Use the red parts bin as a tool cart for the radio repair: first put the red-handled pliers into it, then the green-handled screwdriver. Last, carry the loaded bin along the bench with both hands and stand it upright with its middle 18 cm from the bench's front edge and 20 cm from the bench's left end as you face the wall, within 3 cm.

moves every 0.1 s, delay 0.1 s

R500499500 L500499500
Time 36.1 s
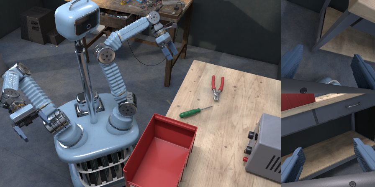C544 R397704406573514432432503427094e330718518 L543702536552573456462474411094e450686520

R500496500 L500497500
R500490500e500491500 L500490500e500491500
R501481500e500482500 L501481500e500482500
R501473500e500475500 L501473500e501475500
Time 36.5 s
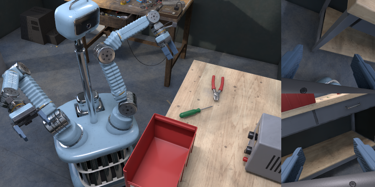C544 R396702406573514433432503427094e330717518 L543699536553573456462474411094e450686520

R501471500e502474500 L501471500e502475500
R500471499e502474500 L500471500e502476500
R500475499e501476500 L500475500e500477500
R500477500e499477500 L500477500e499477500
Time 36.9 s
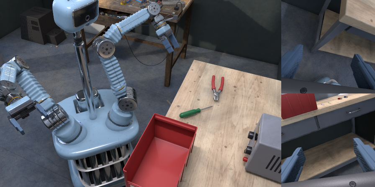C544 R397691406572514432432503427094e330707518 L543689536553573456462474411094e451676520

R501480500e498478500 L501480500e498477500
R500486500e497484500 L501486500e498481500
hold
hold
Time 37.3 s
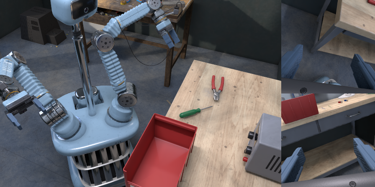C544 R396685406572514432432503427094e330699518 L543682536552573456462474411094e451668520

hold
R501498500
L500499499
R502497499 L501498499
R506491495500497502500 L504494495501504499500
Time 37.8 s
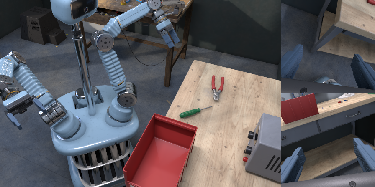C544 R397685406572514432432503427094e330699518 L543682536552573456462474411094e450667520

R512484490501493504500 L508488490502508498500
R520476484501489506500 L512482483503513497500
R525471480501486506500 L516478478503516496500
R529469477500484505500 L518478475503518495500
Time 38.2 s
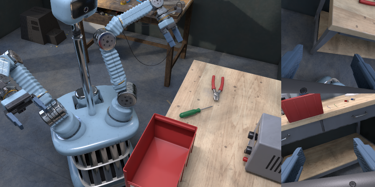C544 R402679402578518440439500421094e330693511 L546678532549573452451478416094e453666522

R531470476500482504500 L519480474502519495500
R531473475500482503500 L520483473502519495500
R532476475499482502500 L520486473502519495500
R531479475499482500500 L521489472501519495500
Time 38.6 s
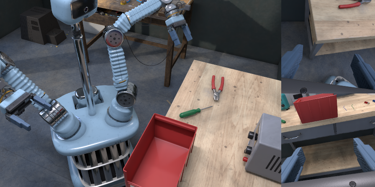C544 R415667392590524462462497408094e333679483 L554670520539572443428485432094e466665528

R532482475499482499500 L521492471501519495500
R531484474500482498500 L522495471500519496500
R532486474500482497500 L521497471500519496500
R531487475500483496500 L522499470499519496500
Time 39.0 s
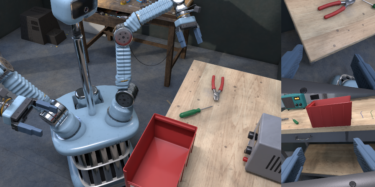C544 R425662383596523482482498402094e341673468 L561668511529571436414490450094e475664530

R530488476500483495500 L522501470499519496500
R530489475501483495500 L522504470499519496500
R530490475501483495500 L522505470499519496500
R528491475502483495500 L522506469499519497500
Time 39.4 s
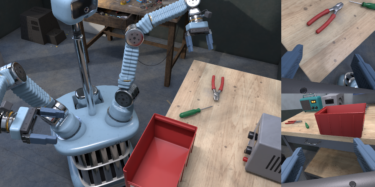C544 R438658374598518505505499400094e364667450 L570669499516569430404494473094e489665530

R526492475502483494500 L523507469499519497500
R522494479502485495500 L523508469498519497500
R515495484502489496500 L521508471498518497500
R507496491502494497500 L518507476498516498500
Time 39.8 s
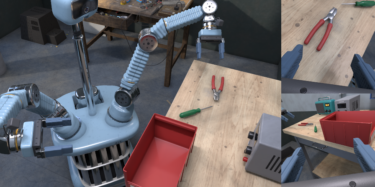C544 R448656366596513526526499404094e384674427 L579673487500568427400498498094e506668524

L513505481498512499500
L507502490499507499500
hold
hold
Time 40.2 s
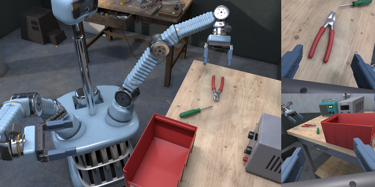C544 R450655364595511530530501405094e387679420 L584675481490567427401500513094e520673517

hold
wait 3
R497497501 L499497501
L498496501
hold
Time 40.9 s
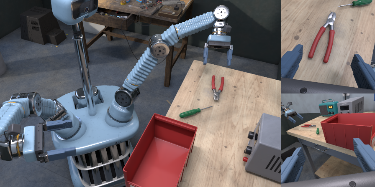C544 R449655364595511529530501404094e387679420 L584675481491567427401500513094e520673517

hold
hold
L499503490502502499495
L499509478505505499487
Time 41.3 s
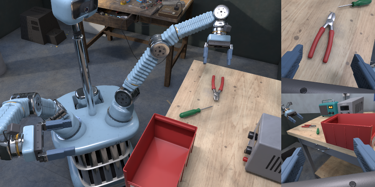C544 R449655364595511529529501404094e387679420 L584675480490568427401500513091e520673517

L499516464508508498500
L499521457510509498497
L498523460510508497500
L498523468508506498500
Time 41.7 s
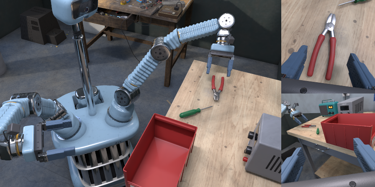C544 R449655364595511529529501404094e387679420 L584683465485576437403500524078e523674511

L497519481506503498500
L497515489
L497508496
hold
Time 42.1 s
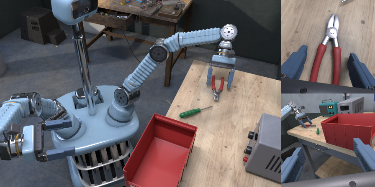C544 R449655364595511529529501404094e387679420 L584690459484580442404500527078e521673510

hold
hold
L499498500500500500460
L499498500500500500460
L499498500500500500460
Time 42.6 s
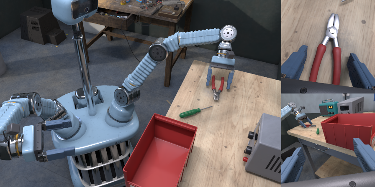C544 R449655364595511529529501404094e387679420 L584690459484580442404500526074e521673510

L499498501500500500460
L499498501500500500490
L499498501500500500490
L499498501500500500490
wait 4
L496493496499500500500
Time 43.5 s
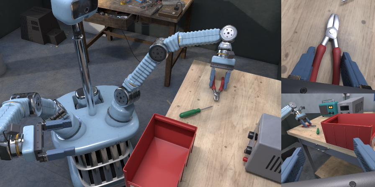C544 R449655364595511529529501404094e387679420 L584690459484580442404500527051e521673510

L492487490498499500500
L485478480495499500500
L480471473494498501500
L476467466492499501500
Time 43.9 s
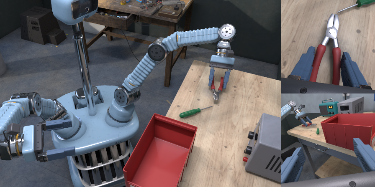C544 R449655364595511529529501404094e387679420 L579684452484577438403501525051e519672510

L474465463492498501500
L472465460492499500500
L470466459492499500500
L470469458492499500500
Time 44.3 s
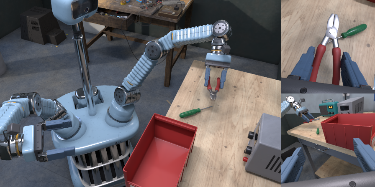C544 R449655364595511529529501404094e387679420 L571673439485571432403502523051e517671509

L470469459492499500500
L470470458492499500500
L470471458493499499500
L470473457493499499500
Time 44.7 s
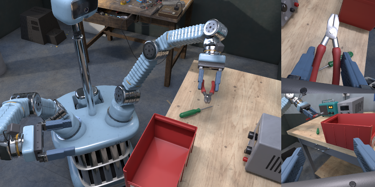C544 R449655364595511529529501404094e387679420 L560662423486564425402504522051e515670505

L470473457493499499500
L469475456492499499500
L468476456492499499500
L468478456492499499500
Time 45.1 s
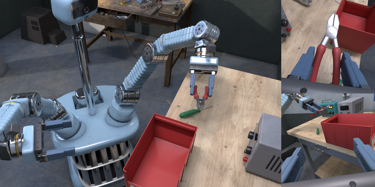C544 R449655364595511529529501404094e387679420 L548652403489557418402508519051e514670496

L468479456493499499500
L468482455493499499500
L468484455493499498500
L469489454493499498500
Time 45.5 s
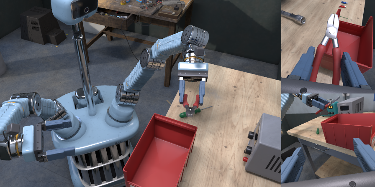C544 R449655364595511529529501404094e387679420 L536645386491550414402511517051e510672484

L470492456494499498500
L474497462496499499500
L480499471497499500500
L489500484
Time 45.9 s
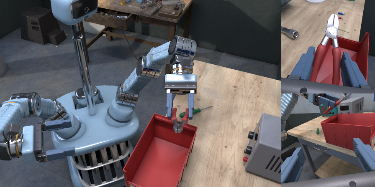C544 R449655364595511529529501404094e387679420 L527644371493545411402514515051e507674475

hold
hold
L500498502
hold
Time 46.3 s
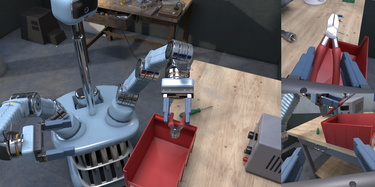C544 R449655364595511529529501404094e387679420 L525644368493544411402514515051e505675472

hold
L495504493
L489510483500500499500
L484521472502500499500
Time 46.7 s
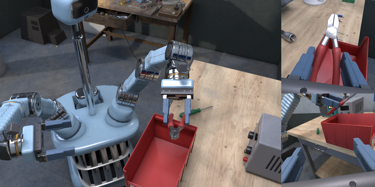C544 R449655364595511529529501404094e386679420 L524646367493544411402514515051e505675472

L483529468504500500500
L484536470507499501500
L488539476509498501500
L492539484511497502500
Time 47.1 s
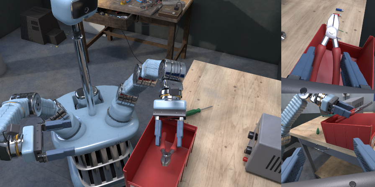C544 R449655364595511529529501404094e387679420 L518657355493550414402513515051e503678465

L496538490512496502500
L499535496512495503500
L501533500512494503500
L502529504512493503500
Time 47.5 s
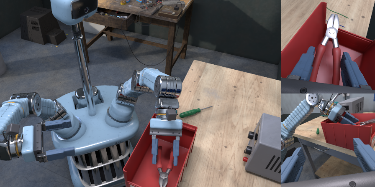C544 R449655364595510529529501404094e387679420 L517672351496563422401507511051e501681459

L503526505511493502500
L503523507511493503500
L503521508510493503500
L502517507508493503500
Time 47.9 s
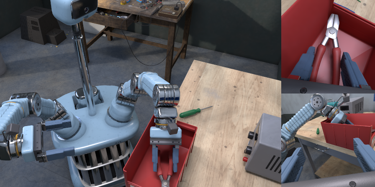C544 R449655364595510529529501404094e386679420 L518683352500574432400502503051e500683457

L501512506506495502500
hold
L500502502502499500514
hold
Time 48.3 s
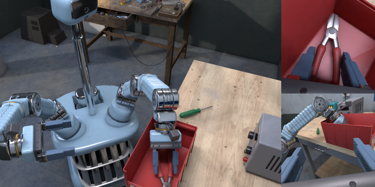C544 R449655364595510529529501404094e386679420 L519687353502578438400500497058e499684455

hold
L500499502
hold
hold
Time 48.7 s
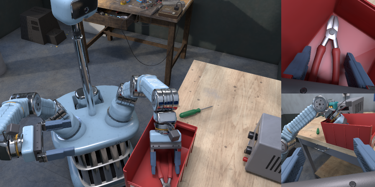C544 R449655364595510529529501404094e386679420 L519688353502579438400500497065e499684455

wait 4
L501500502
hold
hold
hold
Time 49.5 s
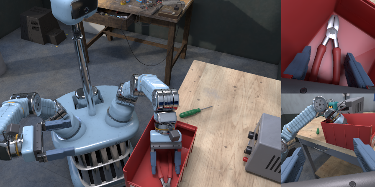C544 R449655364595510529529501404094e387679420 L519688354502579438400500497065e499684456

L499495499498502499500
L498490498495504499500
L497484496492507498500
L496480495491509498500
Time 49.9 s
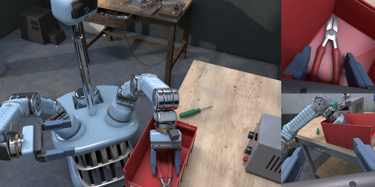C544 R449655364595510529529501404094e387679420 L519687353501577436400501499065e499683456

L495477494489510498500
L495475494488510498500
L496471498487510499500
L496468501487510499500
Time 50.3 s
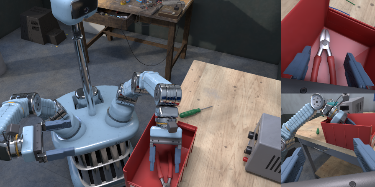C544 R449655364595510529529501404094e387679420 L517679351495568427401504511065e501682458

L499464509488509500500
L503461517488509501500
L508461528490509502500
L514464537493509503504
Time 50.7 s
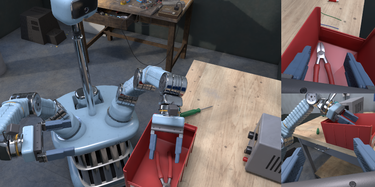C544 R449655364595510529530501404094e387679420 L517664354484554417403508523065e505679465

L518470545497509504500
L521477549499508504513
L523486552501508503500
L524494553503508502509
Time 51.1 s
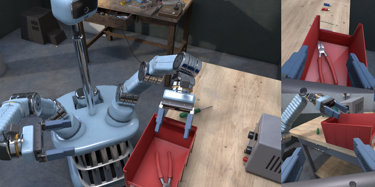C544 R449655364595510529529501404094e386679420 L523655368474550417406505532079e510677471

L525502553506509501500
L525508553507509499506
L525514553508509498500
L525518553508508497500
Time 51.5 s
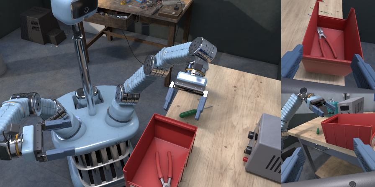C544 R449655364595511529530501404094e387679420 L532655388465553423410502543094e516676481

L525522551508508497500
L525524550508509496500
L525526549508509496500
L524527547509509495500
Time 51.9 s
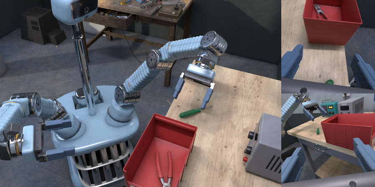C544 R449655364595511529530501404094e387679420 L541662407459562433415501552094e520675491

L520523541507507496500
L515517531506505496500
L509510518504503498500
L503504508
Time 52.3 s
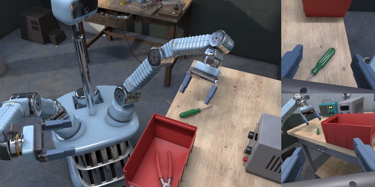C544 R449655364595511529530501404094e387679420 L549671423457569442420500560094e521674497

hold
hold
hold
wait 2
L499498500
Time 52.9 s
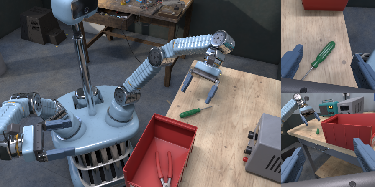C544 R449655364595511529529501404094e387679420 L550673425456571444421499561094e522675497

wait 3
L498504497501503498490
L497511493502507497470
L495520489504512496500
L494525488505515495483
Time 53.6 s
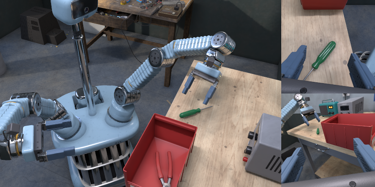C544 R449655364595511529529501404094e387679420 L550674423456572447423500564074e523675495

L494527490505515495500
L495526493504514495500
L496521497503511496500
L496516499502508498500
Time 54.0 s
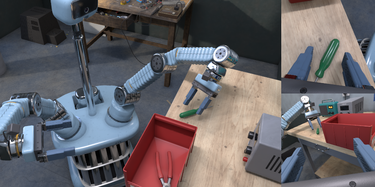C544 R449655364595511529529501404094e387679420 L548685419452578460437500577057e525678489

L498509500501504499500
L499503501
hold
hold
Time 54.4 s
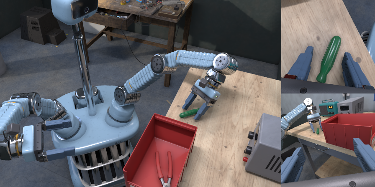C544 R449655364595511529529501404094e387679420 L547690419450580466443500582057e525678488

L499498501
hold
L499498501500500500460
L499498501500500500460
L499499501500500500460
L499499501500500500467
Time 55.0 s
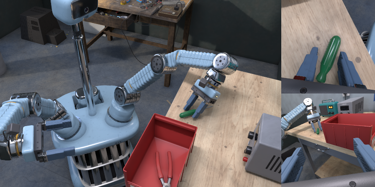C544 R449655364595511529529501404094e387679420 L547689419450580466443500582032e525678488

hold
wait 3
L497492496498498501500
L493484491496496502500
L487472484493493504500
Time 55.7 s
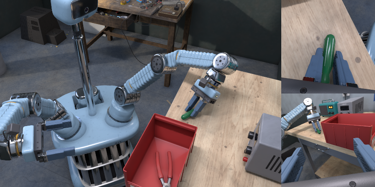C544 R449655364595511529529501404094e387679420 L547689418450579465442500582023e525678488

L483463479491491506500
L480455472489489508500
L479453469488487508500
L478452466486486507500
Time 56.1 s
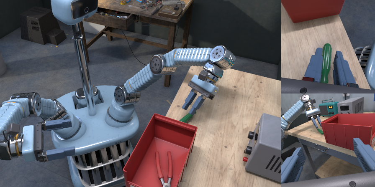C544 R449655364595511529529501404094e387679420 L541675409450570449432504573013e523678485

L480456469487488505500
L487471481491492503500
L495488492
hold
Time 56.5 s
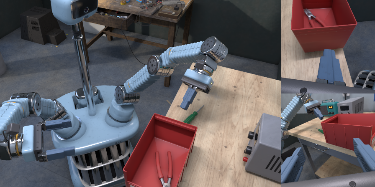C544 R449655364595511529529501404094e387679420 L535662399454560435423509563000e520677483

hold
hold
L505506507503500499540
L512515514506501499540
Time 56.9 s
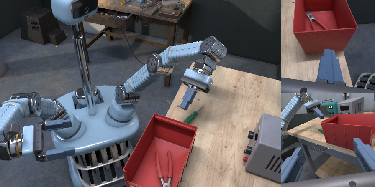C544 R449655364595511529529501404094e387679420 L535661399454559433422509562000e520677484

L520525522510501498540
L523532526513502497540
L520537524513503496537
L514539517512503495500
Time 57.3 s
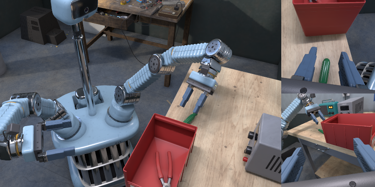C544 R449655364595511529529501404094e387679420 L543672407455569443423503564051e522677486

L506537510509503495500
L501533504507503495500
L498526501505502496500
L498518500503501497500
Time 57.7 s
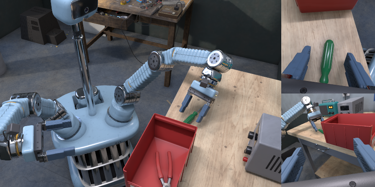C544 R449655364595511529530501404094e387679420 L545687410457578454426500568066e521675491

L498509500
hold
hold
hold
L499499501500500500460
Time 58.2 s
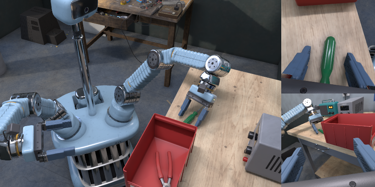C544 R449655364595511529530501404094e387679420 L545690410458579454426500568066e520675492

L499499501500500500460
L499499501500500500460
L499499501500500500460
L499498501500500500468
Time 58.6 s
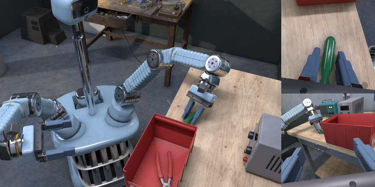C544 R449655364595511529529501404094e387679420 L545690410458579454426500568023e520675492

hold
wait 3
L497491498499498501500
L495483494497496502500
L491471490494493504500
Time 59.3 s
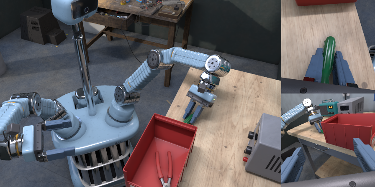C544 R449655364595511529529501404094e387679420 L545689410458578454426500567023e520675492

L488463487491491506500
L486455483489488507500
L484452480488487507500
L483451477487487506500
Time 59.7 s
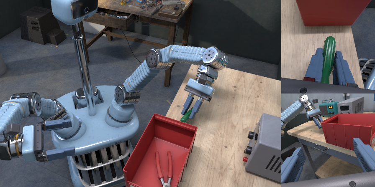C544 R449655364595511529529501404094e387679420 L541677405459571442419501558023e519674492

L482451474487487505500
L482453471487486505500
L481456467487486504500
L479459464487486503500
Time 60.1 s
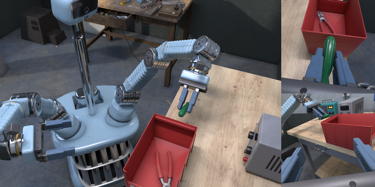C544 R449655364595511529529501404094e387679420 L535659395466557425410503543023e516673490

L479463463488487502500
L481470467490489501500
L486478474493491501500
L492488485496495500500
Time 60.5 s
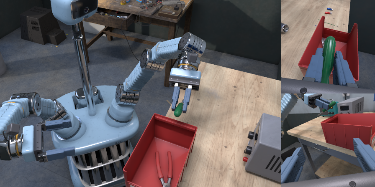C544 R449655364595511529529501404094e387679420 L527645381478544413404505527023e511672485

L497494494498498500500
hold
hold
hold
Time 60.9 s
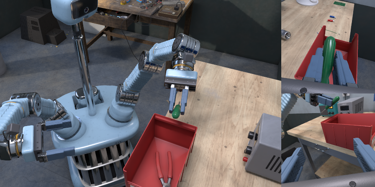C544 R449655364595511529529501404094e387679420 L526643377482541411403506522023e509672482

L499499502
L498499500
L495497492499497499500
L491495481498494499500
L485495468497492498500
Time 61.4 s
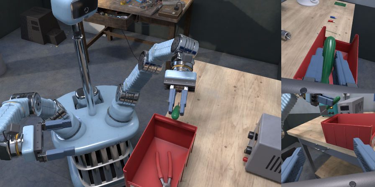C544 R449655364595511529529501404094e387679420 L525642375484541410402507520023e509672482

L482499460497490497500
L483510457499491496500
L488522461502493496500
L494535468506496497500
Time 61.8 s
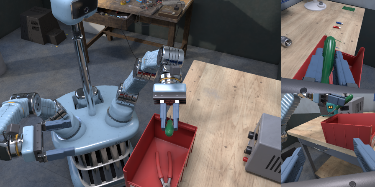C544 R449655364595510529529501404094e387679420 L519644360496540408401511508023e503674471

L498544474509498498500
L501548481512500499500
L502549487513500499500
L501546491513500500500
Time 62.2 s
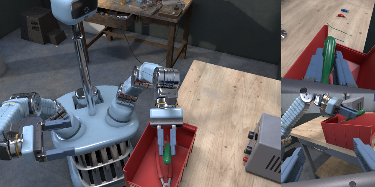C544 R449655364595510529529501404094e386679420 L518664349499553415401512508023e501680461

L501543494512499500500
L500538496511498501500
L500534498510497501500
L498526499507497501500
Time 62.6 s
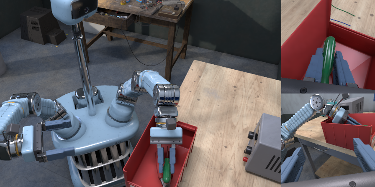C544 R449655364595510529529501404094e386679420 L519678347500564423401510508023e501682459

L498518500505498500500
L499508501503499500500
L500502501501500500511
hold
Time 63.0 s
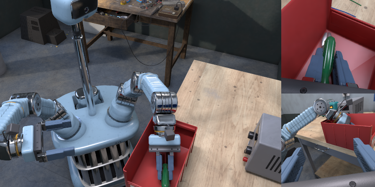C544 R449655364595510529529501404094e386679420 L518684346502568427401509506023e500682458

L501499502500500500500
hold
hold
L500499501
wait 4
L500499502
hold
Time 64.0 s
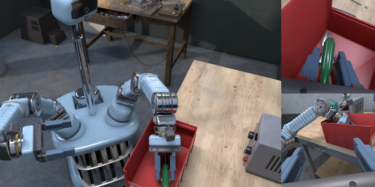C544 R449655364595510529529501404094e387679420 L518685346502568427401509506034e500682457

hold
L501499502
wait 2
L501495503499502497503
L501490504498505494500
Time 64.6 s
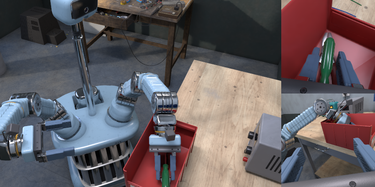C544 R449655364595510529529501404094e386679420 L518684346502568427401509506034e500682458

L501482505497509491500
L501478505496511489500
L501476506496512487500
L500475507495512485500
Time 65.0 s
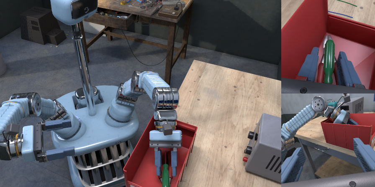C544 R449655364595510529529501404094e386679420 L519679348502566425403519515037e500682458

L500474508495511484500
L500475508495510483500
L500475509496509482500
L500476509497508482500
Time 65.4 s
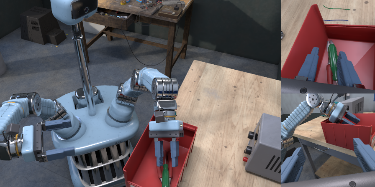C544 R449655364595510529530501404094e386679420 L519670350503561421412540527037e500681460

L500478510498507481500
L501480510499507480500
L502482512500506480500
L502482512501505480500
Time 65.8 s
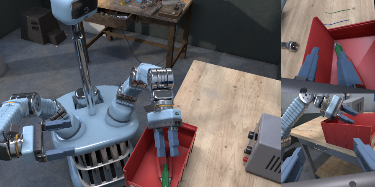C544 R449655364595510529530501404094e386679420 L519662354511557418431563535037e497678462

L502484512502504480500
L502486512503504479500
L504488513504504479500
L504488513505504480500
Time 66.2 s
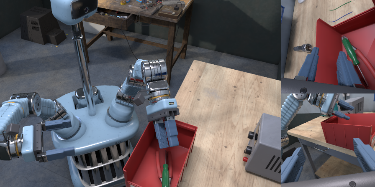C544 R449655364595510529530501404094e387679420 L520657357520555419449576540037e495677464

L504489513505503481500
L503491513506503481500
L504491515507503480500
L504492514508502480500
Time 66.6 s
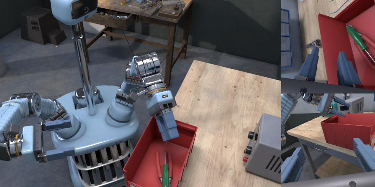C544 R449655364595510529530501404094e387679420 L521653362531554422473584548037e493675466

L504493514509502481500
L503494514510502482500
L504494515511502482500
L504496514511501482500
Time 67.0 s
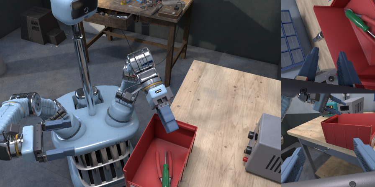C544 R449655364595510529530501404094e387679420 L523651367542554427496581558037e490674467

L504496515512501482500
L503497515512501483500
L503498515513502484500
L503498515514502485500
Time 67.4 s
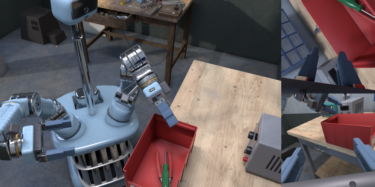C544 R449655364595510529530501404094e387679420 L524649372554554435515570570037e487673468

L503499515515502486500
L503500514516501486500
L503502514516501487500
L502503514517501488500
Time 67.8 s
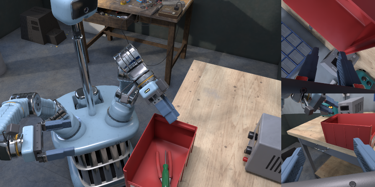C544 R449655364595510529529501404094e387679420 L525649377563555444529550581037e485673467

L502505515518502488500
L501507514518502489500
L501509514518502491500
L500510512518502492500
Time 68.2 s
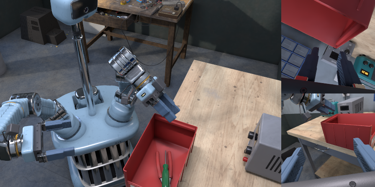C544 R449655364595510529530501404094e387679420 L526652382570556455537525590037e483673467

L499510510516502493500
L499508508512501495500
L499504506507501498500
L500501503503500499500
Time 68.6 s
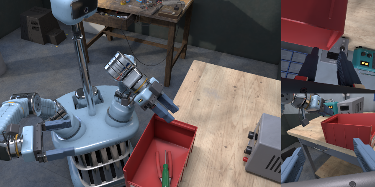C544 R449655364595510529530501404094e387679420 L526656386574558466540501592037e481673467

hold
hold
L497503503501500503500
L493508506503500506500
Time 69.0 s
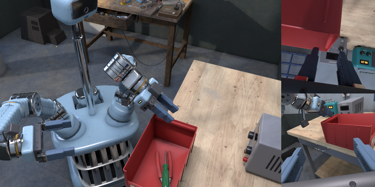C544 R449655364595510529529501404094e387679420 L525656386575558467540500592037e481673467

L489514508504500509500
L488517508504500510500
L492517506503500509500
L498515503503500506500
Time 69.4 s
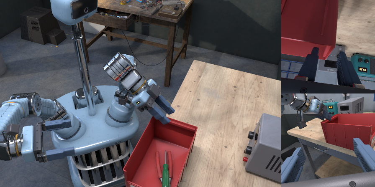C544 R449655364595510529530501404094e387679420 L521662388568567470540500591037e482672468

L503512501
L504509500
L503504501500500501500
L501501501
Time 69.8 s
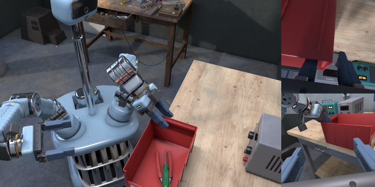C544 R449655364595510529529501404094e387679420 L522667388565570472540499591037e484671470

L500499501
hold
L500499501500500500463
hold
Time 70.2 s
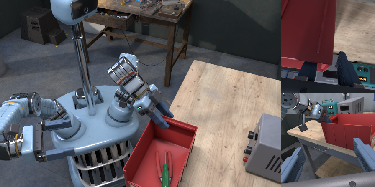C544 R449655364595510529529501404094e387679420 L522667388565571472540500591037e484671470

hold
hold
hold
hold
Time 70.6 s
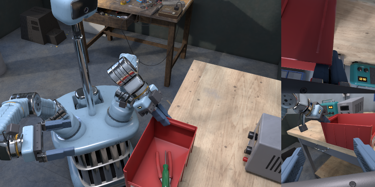C544 R449655364595510529529501404094e387679420 L522667388564571471541500591007e484671470

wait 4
L501498502
hold
hold
hold
R507502498500500499494 L503498502500501500500
R514505495500501498482 L505498501500504500500
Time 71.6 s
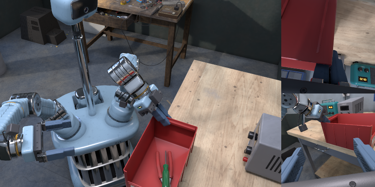C544 R449655364595510529529501404094e387679420 L522667388564571471541500591007e484671470

R524510490501502498500 L509497499500508500500
R529512488501502497484 L510497498500511500500
R533515485501502496500 L513497496500513500500
R533514484500502496488 L513498496500515500500
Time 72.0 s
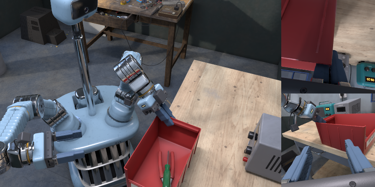C544 R458659359596507528528501404064e390681419 L526667387561571465550500587007e487670473

R533514484500503496500 L513497495500515500500
R532514485500503496494 L512498495499515500500
R527512488501502496500 L511498494499514500500
R521509491 L510498494499513501500
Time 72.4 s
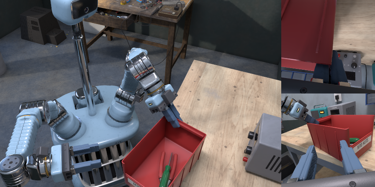C544 R470665353597502525525500403046e396685415 L531667384554571454566499575007e492669478

R511504495500501499500 L508498496500510500500
L504498497500507500500
L501498499
hold
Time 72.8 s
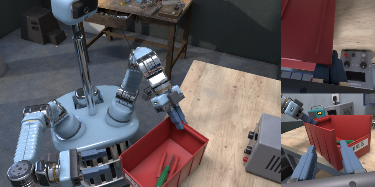C544 R475667351597500524524500403046e399688413 L534667382548571448574499567007e496669480

hold
hold
L499498502
hold
R500498502
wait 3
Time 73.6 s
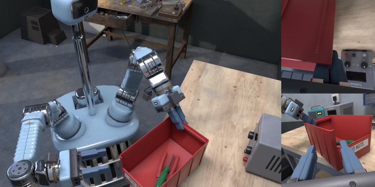C544 R475667352597500524524500403046e399687413 L534667382547571448574500567007e496669480

R506500502
R513501502
R522502502500499500500
R525502502
R525502503500499500500
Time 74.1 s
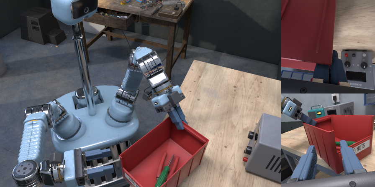C544 R480668352597500525525500403046e403690411 L534667382547571448574500567007e496669480

R521501505
R515501504
R510500504
R505500503
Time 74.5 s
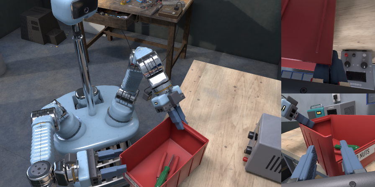C544 R488669353597501525525500403046e406692411 L534667382547571447575500567007e496669480

L499498501
R500498501
hold
hold
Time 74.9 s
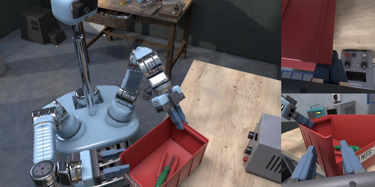C544 R489669353597500525525500403046e406692411 L534667382547571447574500567007e496669480

R499499501500500500460
R499499501500500500460
R499499501500500500460
hold
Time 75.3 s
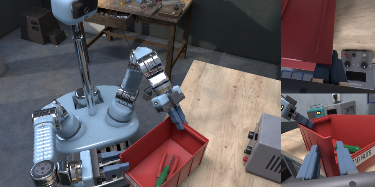C544 R489669353597501525525500403026e406692411 L534667382547571447574500567007e496669480

hold
R500498500501501500500
hold
hold
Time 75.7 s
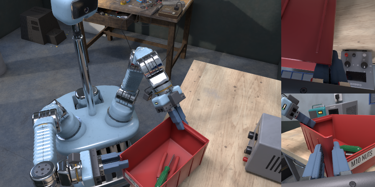C544 R489669354596500528528499404020e407693410 L534667382547571447575500567007e496669480

hold
R502494500 L499494503
R504490503 L501490505
R509484509 L506484512
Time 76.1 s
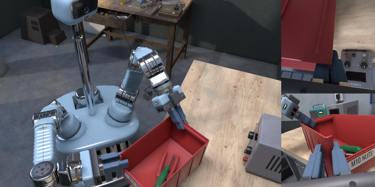C544 R489669354596501528528500404019e407693410 L535666383547572448575500567007e496669479

R515481516500502499500 L512481520499499499500
R522482524500501499500 L518482530
R527486530500500500500e512482523 L523486536499498500500
R531490534500500500500 L525491540499497500500
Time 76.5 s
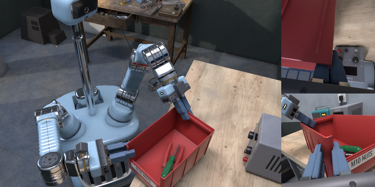C544 R496664363595500530530500405019e410689415 L541661392548571449573499568007e498668484

R532494535500500500500 L527494542499497500500
R533496536500499499500 L526496543499497499500
R532497536500499499500 L526497544499497499500
R532497536500499500500 L526497544499496499500
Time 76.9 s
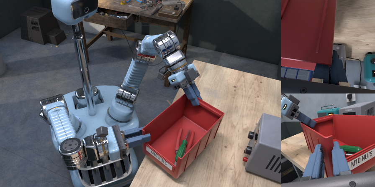C544 R508663376594500534534500406019e413684423 L551660408550571451570499571007e503666498

R532496536500499500500 L526497543499497500500
R532496536500499500500 L526496543499497500500
R532497536500499499500 L526497543499497500500
R532497536500500499500e514495520 L525497543499497499500
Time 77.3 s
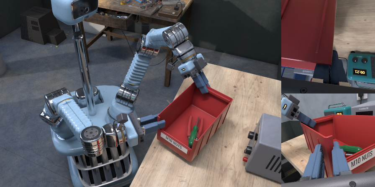C544 R518663389592501538538500408019e417682428 L561660422552571453567500574007e506666507

R532497536500500499500e516496519 L525497543499497499500
R533497536500500500500 L526496543499497499500
R533497536500499500500 L526496543499496500500
R532497536500499500500 L525496542499496500500
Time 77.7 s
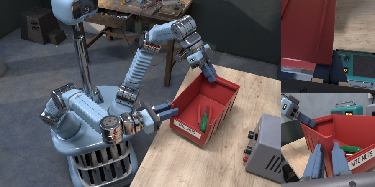C544 R530663403591500542542500409019e422681434 L571660438554571455564500577007e509668518

R532497536500499499500 L525497542
R532496537499500499500 L525496542500497499500
R533497537500499499500 L526497543500497499500
R532497536500499499500 L525497542500497500500
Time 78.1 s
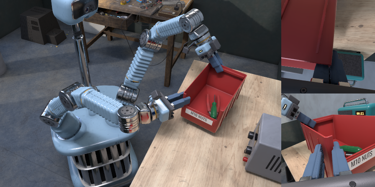C544 R542663416589500546546500411019e429684437 L581660453556571458560500580007e510669525

R532499535 L525499541499497500500
R530501534499500500500 L523501539499497500500
R528504532 L522504536
R524506528 L519506531
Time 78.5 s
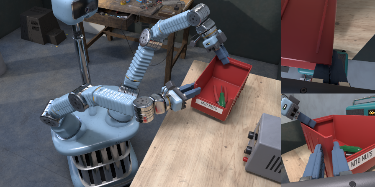C544 R554664430587501550550500413019e437688441 L591661468558571460557500582007e510671530

R520507524500502499500 L516507526
R515508519 L511507521500499499500
R512508514e506500513 L508507516
R508505508e504498511 L504505510
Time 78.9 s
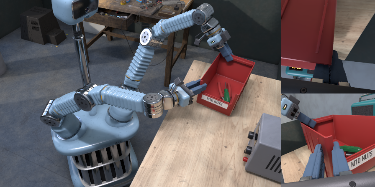C544 R561668439586500551551501414019e442691444 L598665478559571461556499583007e511673535

R505502505e502498509 L502503506
R503501502 L500501503
hold
hold
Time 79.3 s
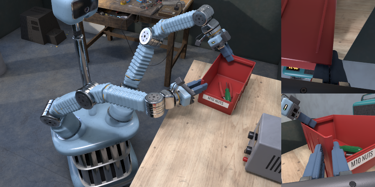C544 R562669441586500551551499414019e443691447 L599667479560570460556500583007e511673538

R502500500501503501521 L497499501501500501519
hold
L498499501
hold
R497497500 L498498501
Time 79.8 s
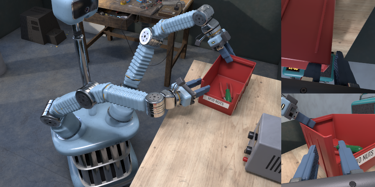C544 R563670441587500549549500413040e443690447 L599667480559571461556500583026e511673537

R492497497500501500500 L495493503
R485495493500502500508 L492487505
R474492489500505499500 L487479508499499500500
R466491487500508500521 L483475510500499500516
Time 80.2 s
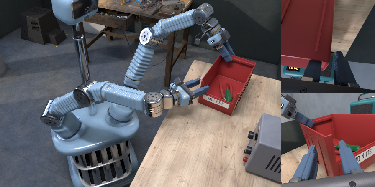C544 R560669439588500548548500412048e440687448 L598665480559571461556500583026e511673537

R457490487499513500500 L476476515500499500500
R455489487499516500518 L469479518500500500537
R459490490500516500500 L461484521
R468493492500513501500e463481516 L457487521500501500524
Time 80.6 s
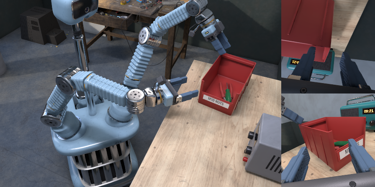C544 R546666434594499534534499406080e421673453 L590657485559571461555500584056e509673538

R482497496e480490511 L461490519
R492498498500503501500 L470492515
L482496509
hold
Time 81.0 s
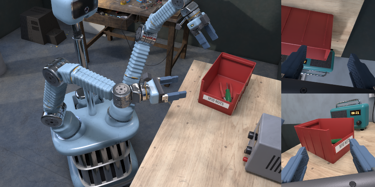C544 R538665431597500523523500403080e411667457 L576653492559570461556500583080e504675547

hold
L499498500
hold
hold
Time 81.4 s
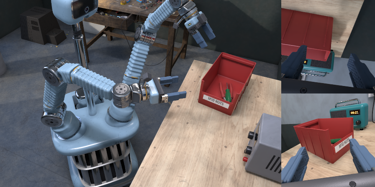C544 R538665431597500523523500403080e411667457 L574653493559571461556500583080e503675548

hold
hold
hold
hold
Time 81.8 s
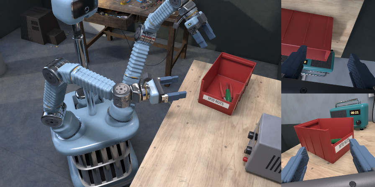C544 R538665431597500523523500403080e411667458 L574653493559571461556500583080e503675547

hold
hold
hold
hold
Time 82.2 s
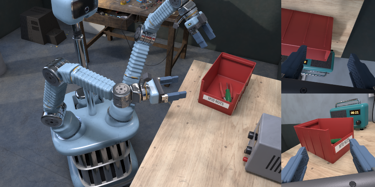C544 R538665431597500523523500403080e411667458 L574653493559571461556500583080e503675547

done
